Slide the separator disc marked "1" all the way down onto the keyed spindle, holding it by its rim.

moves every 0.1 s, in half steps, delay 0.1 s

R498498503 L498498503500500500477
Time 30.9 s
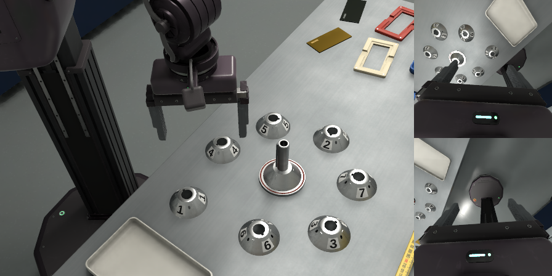C548 R390614375500600500400500502110e318522404 L484631370500600500400500502110e500542441

L494504506500496500500
L489510510501490498500
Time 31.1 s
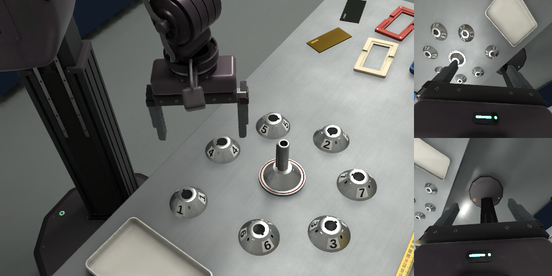C548 R390614375500600500400500502110e318522404 L484632370500600500400500501108e500542442

R497500501 L478524520507482500500
L468542529513472501500
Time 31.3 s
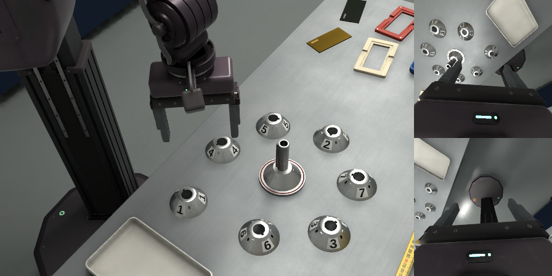C548 R390614375500600500400500502110e318522404 L482634372500600503400500495087e501543440

L464552532524470503500
L464554532538472507500
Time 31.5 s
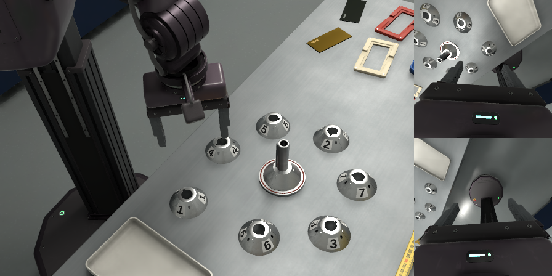C548 R390614375500600500400500502110e318522404 L478640375498599511401500483087e503545434

L469560528544476508500
L472568523543480510500e494520393
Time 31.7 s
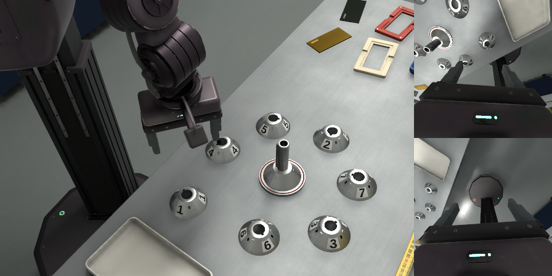C548 R390614375500600500400500502110e318522404 L475645378494597524403500475087e503546429

L480580518533484511500e494530407
L486590515523488509500
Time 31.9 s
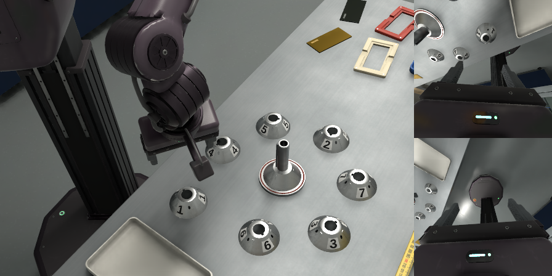C548 R390614375500600500400500502110e318522404 L473653379488592538405501468087e503548417

L490592513513492506500
L493588507506496501500
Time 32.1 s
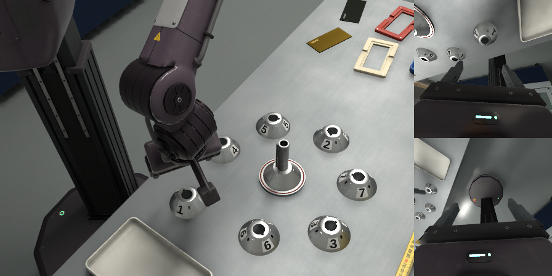C548 R390614375500600500400500502110e318522404 L471664381483588545407500464087e502553408

L495570504502498501500
L496546502499498502500
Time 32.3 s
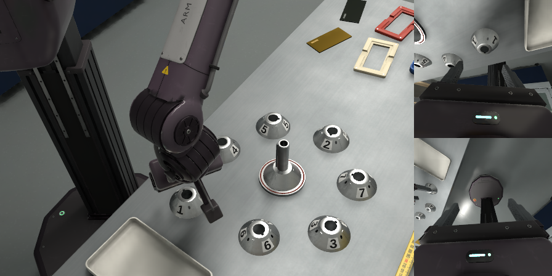C548 R390614375500600500400500502110e318522404 L471675381482587547407501463087e502560399

L498522503500498500500
L498506503
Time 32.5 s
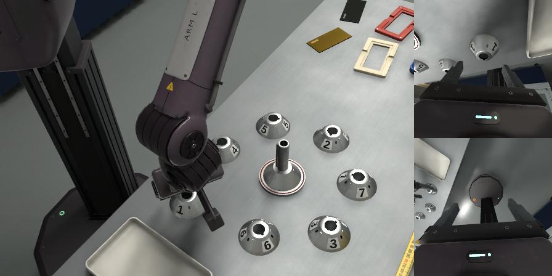C548 R390614375500600500400500502110e318522404 L471678381481587546407500463087e502561399

hold
hold
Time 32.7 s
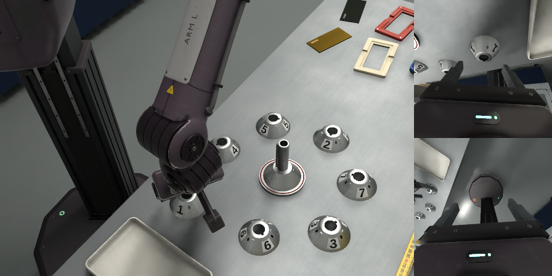C548 R390614375500600500400500502110e318522404 L471678381482587547407501462087e502562398

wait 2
L498496503
hold
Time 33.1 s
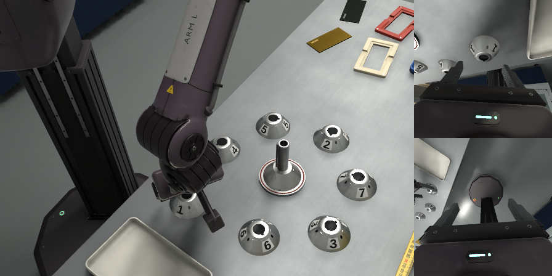C548 R390614375500600500400500502110e318522404 L471678381482587546407501462087e502562398

hold
L498500503
L498508503
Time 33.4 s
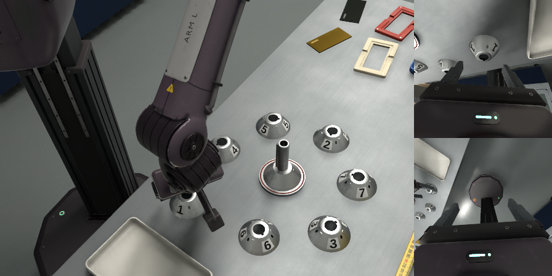C548 R390614375500600500400500502110e318522404 L471678381482587546407501462087e502561398

L499520502
L499530502
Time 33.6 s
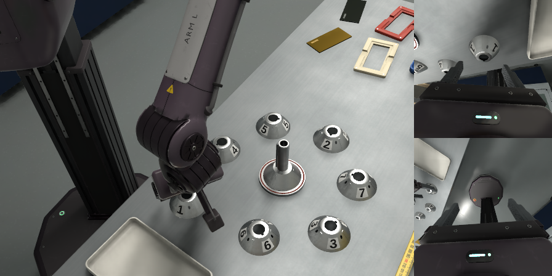C548 R390614375500600500400500502110e318522404 L471680382482587547407500462087e502563397

L499534502
L497530501
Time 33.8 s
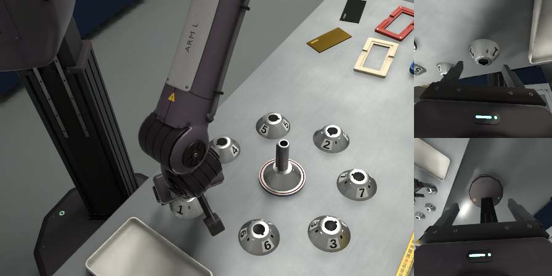C548 R390614375500600500400500502110e318522404 L471683382482586547407501462087e502564396

L499520502
L499512502
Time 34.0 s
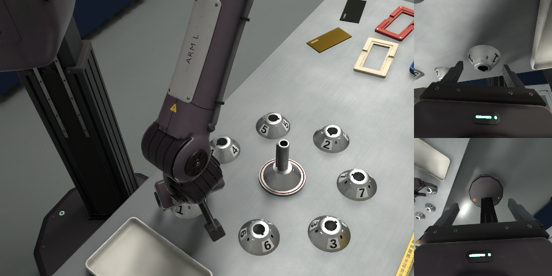C548 R390614375500600500400500502110e318522404 L471686382482586547407501462087e501566394

L499506502
hold
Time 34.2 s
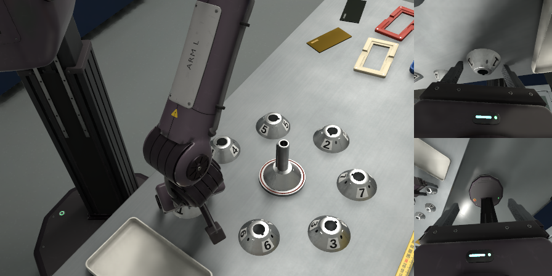C548 R390614375500600500400500502110e318522404 L471688382482586547407501462087e501567393

hold
L499500502
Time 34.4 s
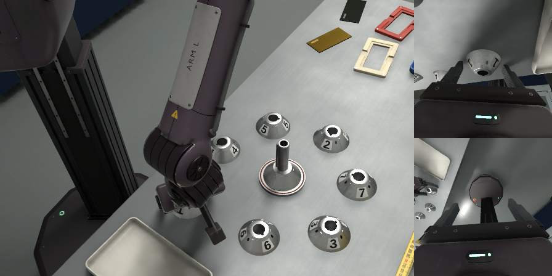C548 R390614375500600500400500502110e318522404 L471688382481587547407500462087e501567393

L499502502
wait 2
L499502502500500500496
hold
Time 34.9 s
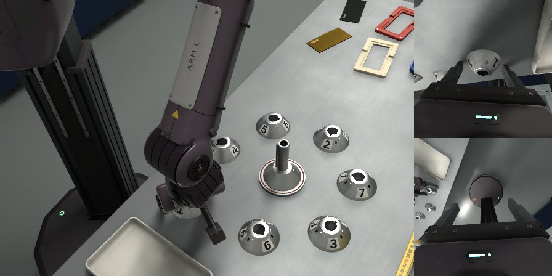C548 R390614375500600500400500502110e318522404 L471688382481586547407500462087e501567393

hold
hold
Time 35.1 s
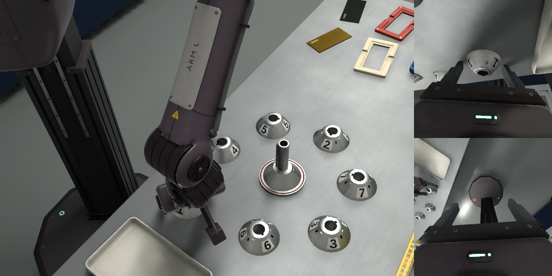C548 R390614375500600500400500502110e318522404 L471688381481586547407500463083e501567393

L499502502498500499496
hold
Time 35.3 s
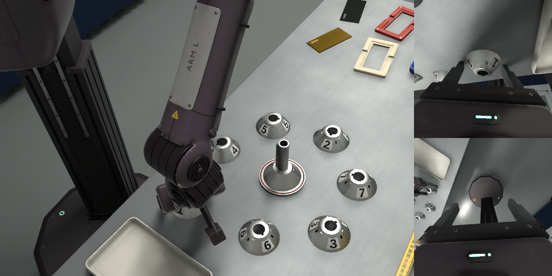C548 R390614375500600500400500502110e318522404 L471688381481586547407500463080e501567393

L500502504500500500496
hold
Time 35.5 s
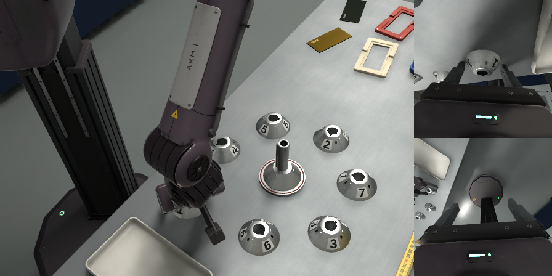C548 R390614375500600500400500502110e318522404 L471688381481587546407500463076e501567393

L498502503500500500496
hold
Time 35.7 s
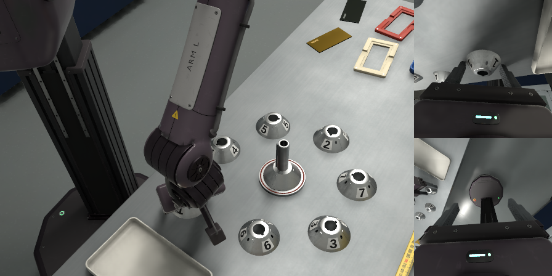C548 R390614375500600500400500502110e318522404 L471688381481586547407500463073e501567393

L498502503498500499496
hold
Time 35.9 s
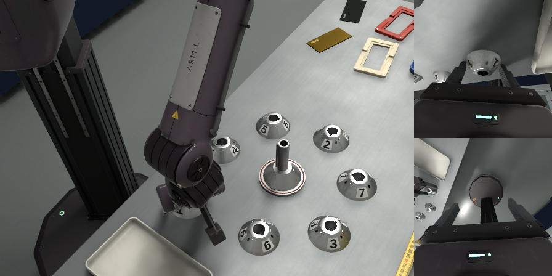C548 R390614375500600500400500502110e318522404 L471688381481587546407500463073e501567393

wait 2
L498496503
L498488503
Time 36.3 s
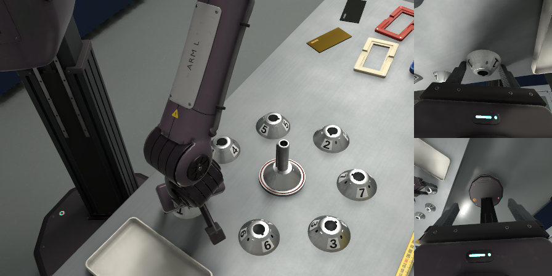C548 R390614375500600500400500502110e318522404 L471688381481587546407500463073e501567393

L498466503
L502442504500498500500
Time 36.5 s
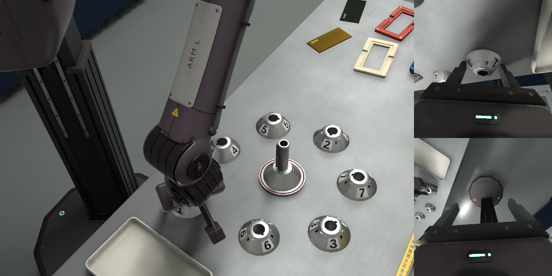C548 R390614375500600500400500502110e318522404 L471687381482587546407500463073e502565395

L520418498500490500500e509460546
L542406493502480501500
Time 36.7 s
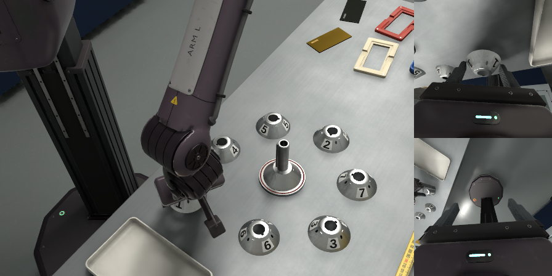C548 R390614375500600500400500502110e318522404 L471681381481587545408500462073e503563398

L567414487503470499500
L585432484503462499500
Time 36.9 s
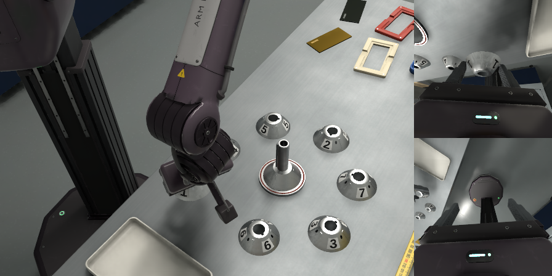C548 R390614375500600500400500502110e318522404 L476671380477587544411499455073e505559405

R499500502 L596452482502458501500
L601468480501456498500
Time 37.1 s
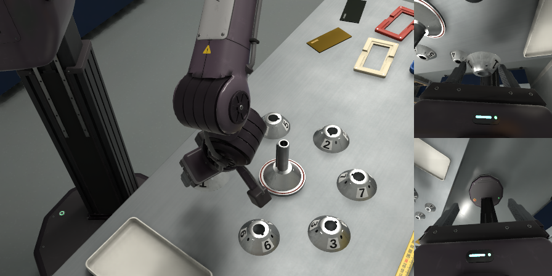C548 R390614375500600500400500502110e318522404 L485663378471587541418500443073e506557412

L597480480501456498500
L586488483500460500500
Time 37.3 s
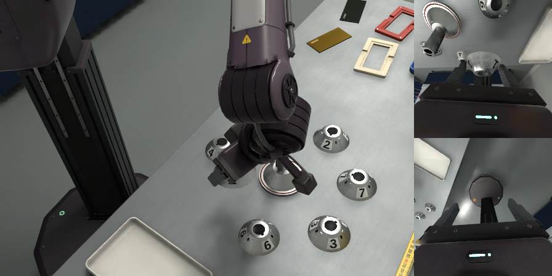C548 R390614375500600500400500502110e318522404 L499659375463587534432500427073e508558415

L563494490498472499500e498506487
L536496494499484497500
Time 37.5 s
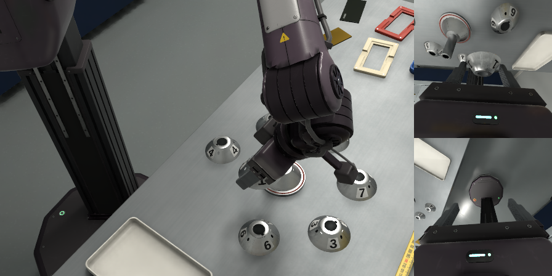C548 R390614375500600500400500502110e318522404 L508659373458586528443499418073e508558414

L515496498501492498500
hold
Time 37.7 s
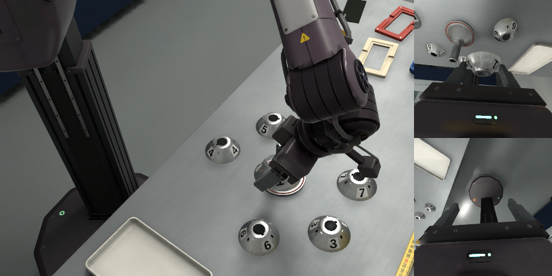C548 R390614375500600500400500502110e318522404 L512658373458587526447500415073e507558413

hold
hold
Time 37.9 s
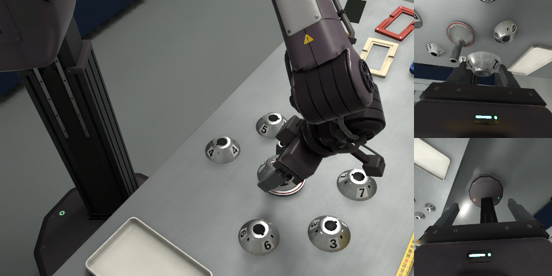C548 R390614375500600500400500502110e318522404 L512658373457586526448500415073e507558413

L499498513500498500500
L503498525501494503500e503496511
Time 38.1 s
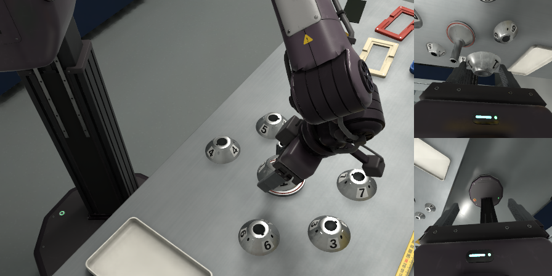C548 R390614375500600500400500502110e318522404 L512658373457586526448500415073e507558413

L506498544501490506500e502492520
L510498560505486508500e506496532
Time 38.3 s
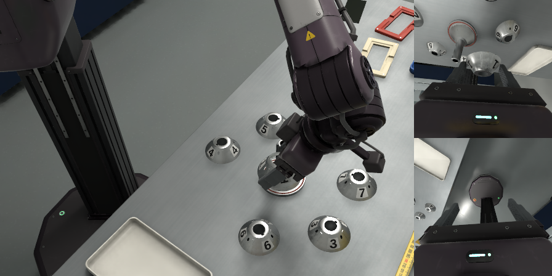C548 R390614375500600500400500502110e318522404 L513658376455586526450500413073e508557417

L512498571505482508500e511504540
L512504571504482509500e510506537
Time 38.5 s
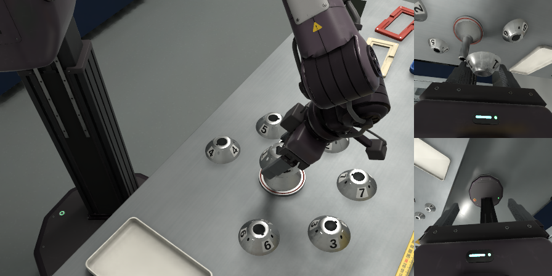C548 R390614375500600500400500502110e318522404 L514658383451584524456500410073e509557422

L506520551503488507500
L501534524503494502500
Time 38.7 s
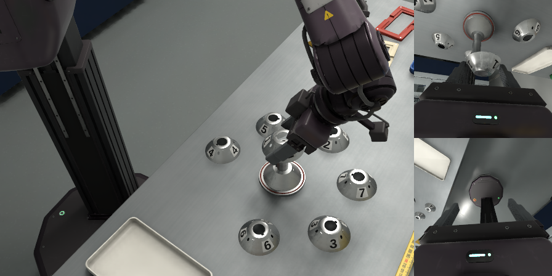C548 R390614376500600500400500502110e318522404 L516660390447582521462499408073e510559425

L499534509
L498524503500500500500
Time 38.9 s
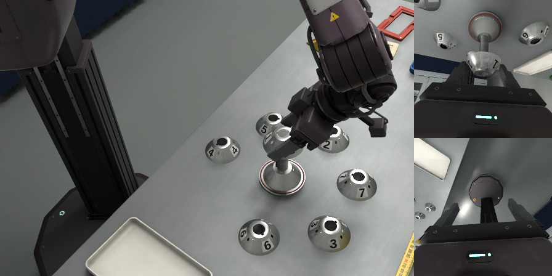C548 R390614376500600500400500502110e318522404 L516663392446581521463500407073e511560425

L498512503
L498504503
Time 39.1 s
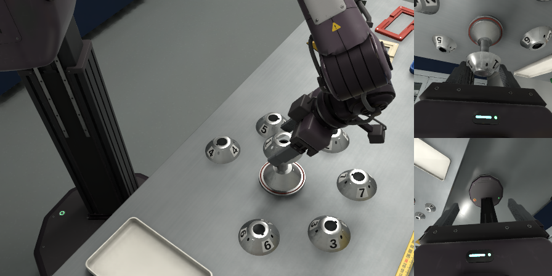C548 R390614375500600500400500502110e318522404 L516666392446581522463500407073e512563425

hold
hold
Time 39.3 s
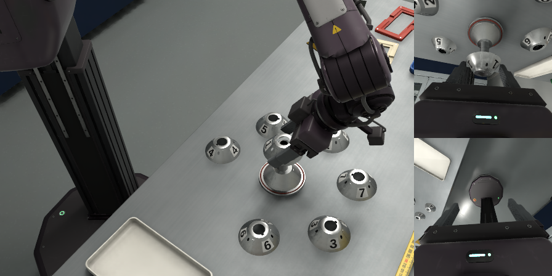C548 R390614375500600500400500502110e318522404 L516667392446581522463500407073e512563425

hold
L497502501
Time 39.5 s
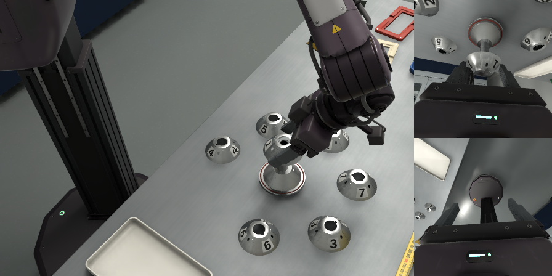C548 R390614375500600500400500502110e318522404 L516667392446581521463500407073e512563425

L497504501500498500500
L496504502
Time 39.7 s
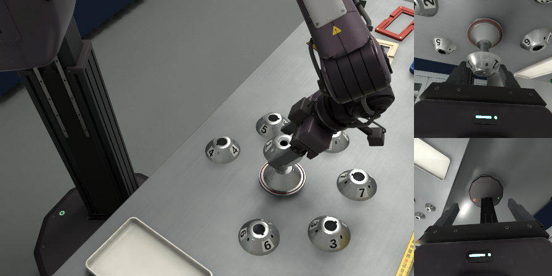C548 R390614375500600500400500502110e318522404 L516668392446581521464500407073e512564425

L496504502
L498506503
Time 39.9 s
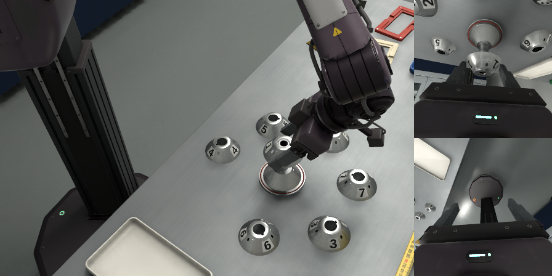C548 R390614375500600500400500502110e318522404 L516668392445581521464500407073e512564425

L498508503
L496508502
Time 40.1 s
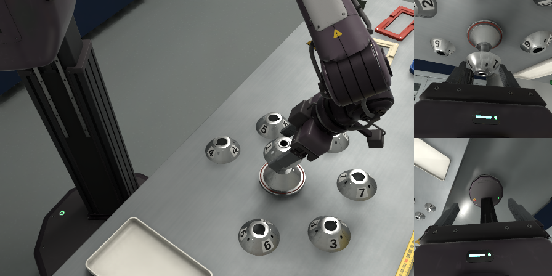C548 R390614375500600500400500502110e318522404 L516669392445581521464500407073e512565425

L496506502
hold
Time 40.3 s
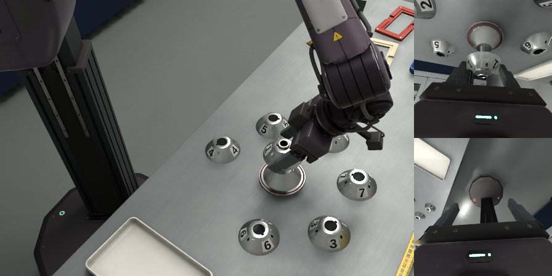C548 R390614375500600500400500502110e318522404 L516670392445581521464500407073e513566425

hold
L498498503
hold
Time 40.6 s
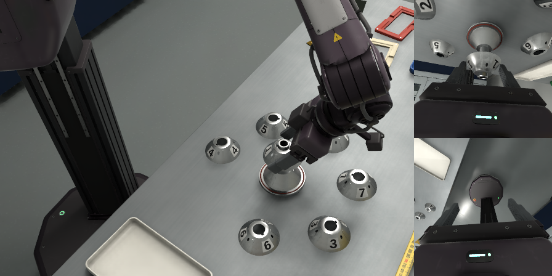C548 R390614375500600500400500502110e318522404 L516670392446581521464500407073e513566425

hold
L498506503
L498516503
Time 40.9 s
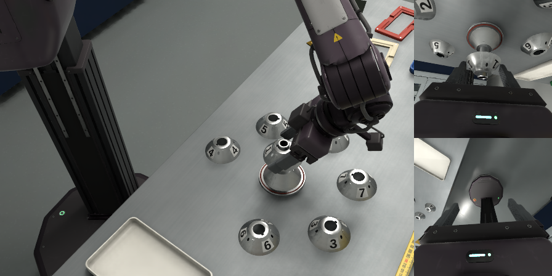C548 R390614375500600500400500502110e318522404 L516671392446581521464500407073e513566424

L496528502
L496538502
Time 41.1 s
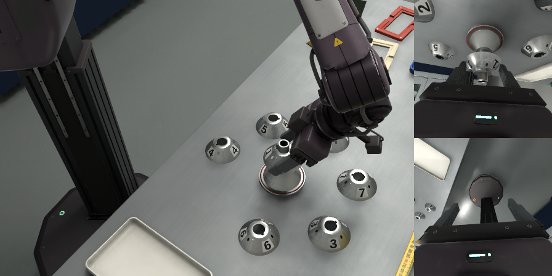C548 R390614375500600500400500502110e318522404 L516674392445581521464500407073e514569424

L498542503
L499542502
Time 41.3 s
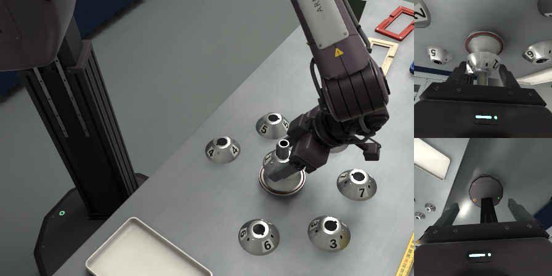C548 R390614375500600500400500502110e318522404 L516679392445581521464500407073e514573423

L496534502
L496524502
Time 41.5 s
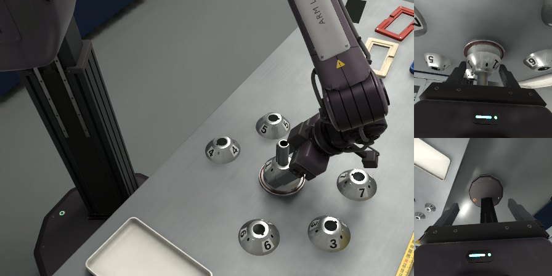C548 R390614375500600500400500502110e318522404 L516684392445581521464500407073e515576423

L498514503
L498506503
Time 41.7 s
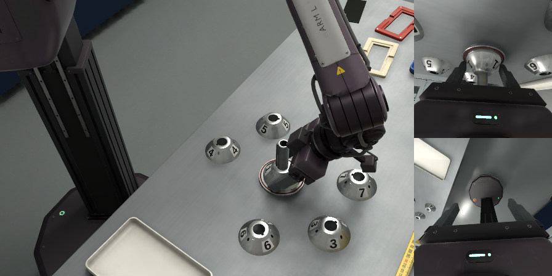C548 R390614375500600500400500502110e318522404 L516685392445581521464500407073e515577422

hold
hold
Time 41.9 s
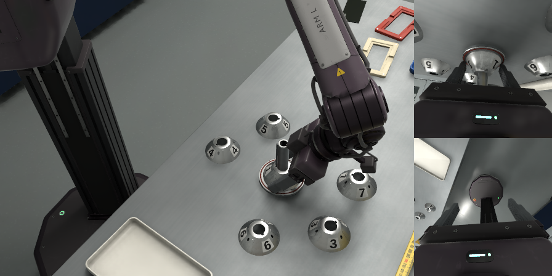C548 R390614376500600500400500502110e318522404 L516686392445581521464500407073e515578422

hold
L496500502500500500518
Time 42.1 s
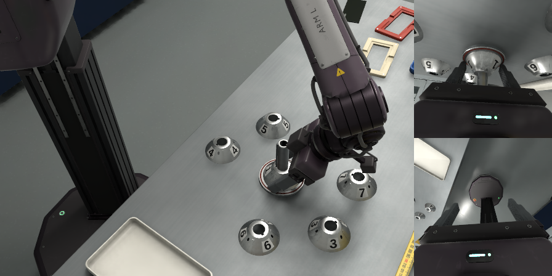C548 R390614375500600500400500502110e318522404 L516686392445581521464500407073e515578422

hold
hold
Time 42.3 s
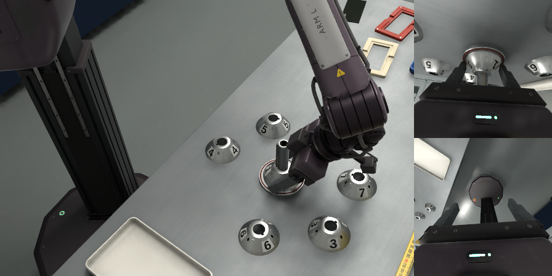C548 R390614375500600500400500502110e318522404 L516686392445581521464500407073e515578422

hold
hold
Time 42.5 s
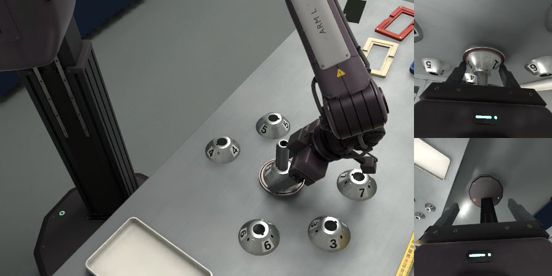C548 R390614375500600500400500502110e318522404 L516686392445581521464500407087e515579422

L498498503
L500494504
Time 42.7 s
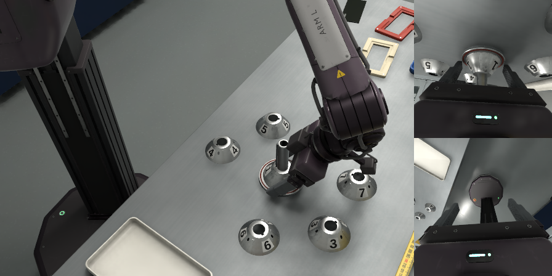C548 R390614375500600500400500502110e318522404 L516686392445581521464500407091e515579422

L501490503
L510476499e494478487
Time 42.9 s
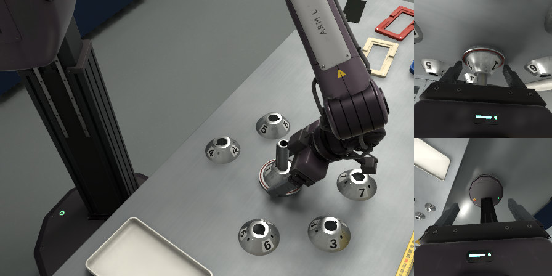C548 R390614375500600500400500502110e318522404 L516686392445581521464500407091e515578422

L523456493e490468475
L536430487
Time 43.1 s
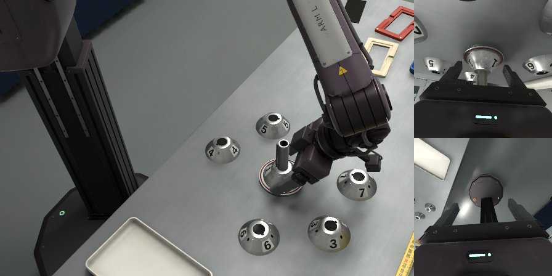C548 R390614375500600500400500502110e318522404 L518683391445581521464500407091e515576421

L548406483
L554398482
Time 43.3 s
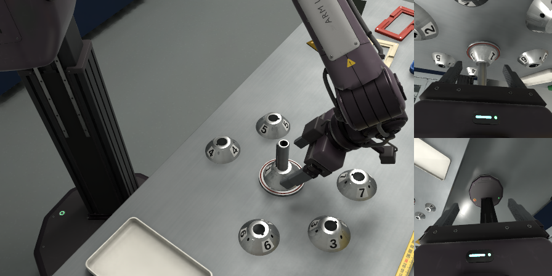C548 R390614375500600500400500502110e318522404 L523674389445581521464500407091e513572418

L548400483
L537418485
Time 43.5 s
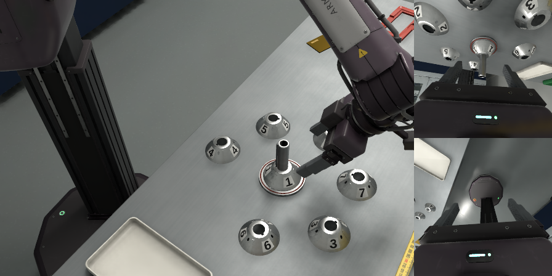C548 R390614375500600500400500502110e318522404 L530663387445581521464500407091e510566411

L522444490
L511470497
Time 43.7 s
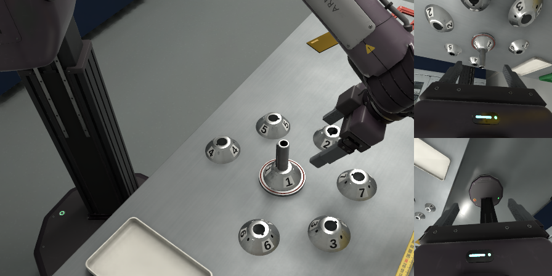C548 R390614375500600500400500502110e318522404 L534654384445581521464500407091e505562403

L503488502
hold
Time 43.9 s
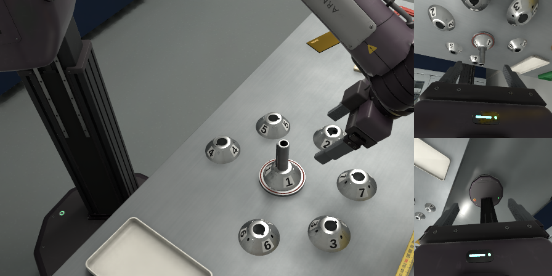C548 R390614375500600500400500502110e318522404 L535652384445581521464500407091e504561402

hold
hold
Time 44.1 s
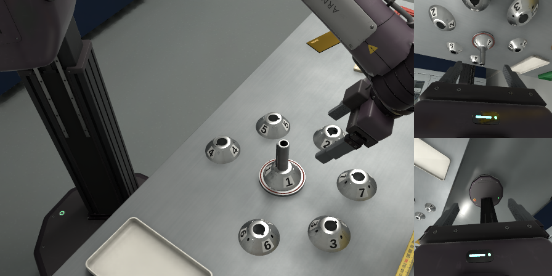C548 R390614375500600500400500502110e318522404 L535652384445581521464500407091e504561402

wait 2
L495498504
hold
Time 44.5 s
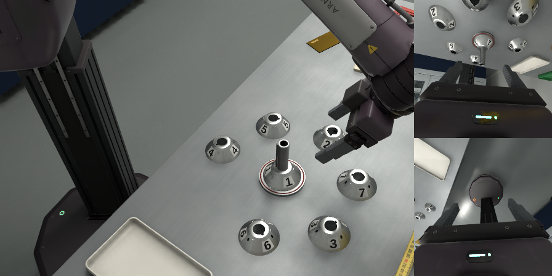C548 R390614375500600500400500502110e318522404 L535652384445581521464500407091e504561402

hold
hold
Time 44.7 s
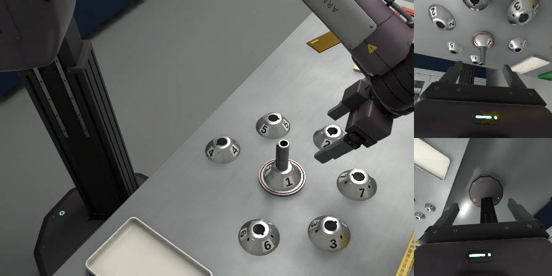C548 R390614375500600500400500502110e318522404 L535652384445581521464500407091e504561402

hold
hold
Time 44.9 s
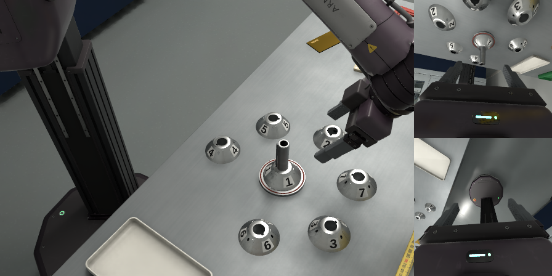C548 R390614375500600500400500502110e318522404 L535652384445581521464500407091e504561402

hold
L498498503
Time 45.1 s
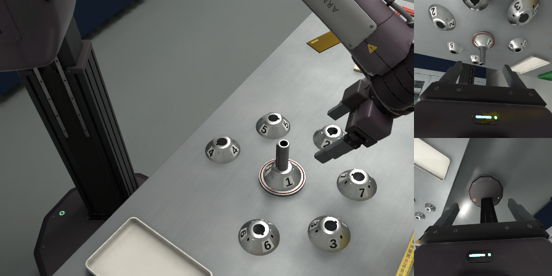C548 R390614375500600500400500502110e318522404 L535652384445581521464500407091e504561402

hold
hold
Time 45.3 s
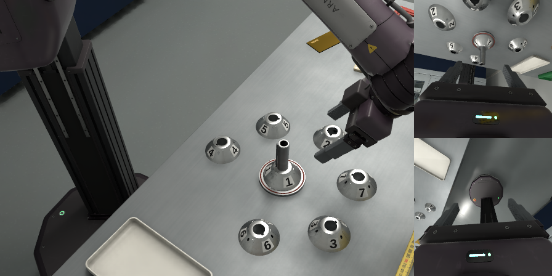C548 R390614375500600500400500502110e318522404 L535652384445581521464500407091e504561402

done
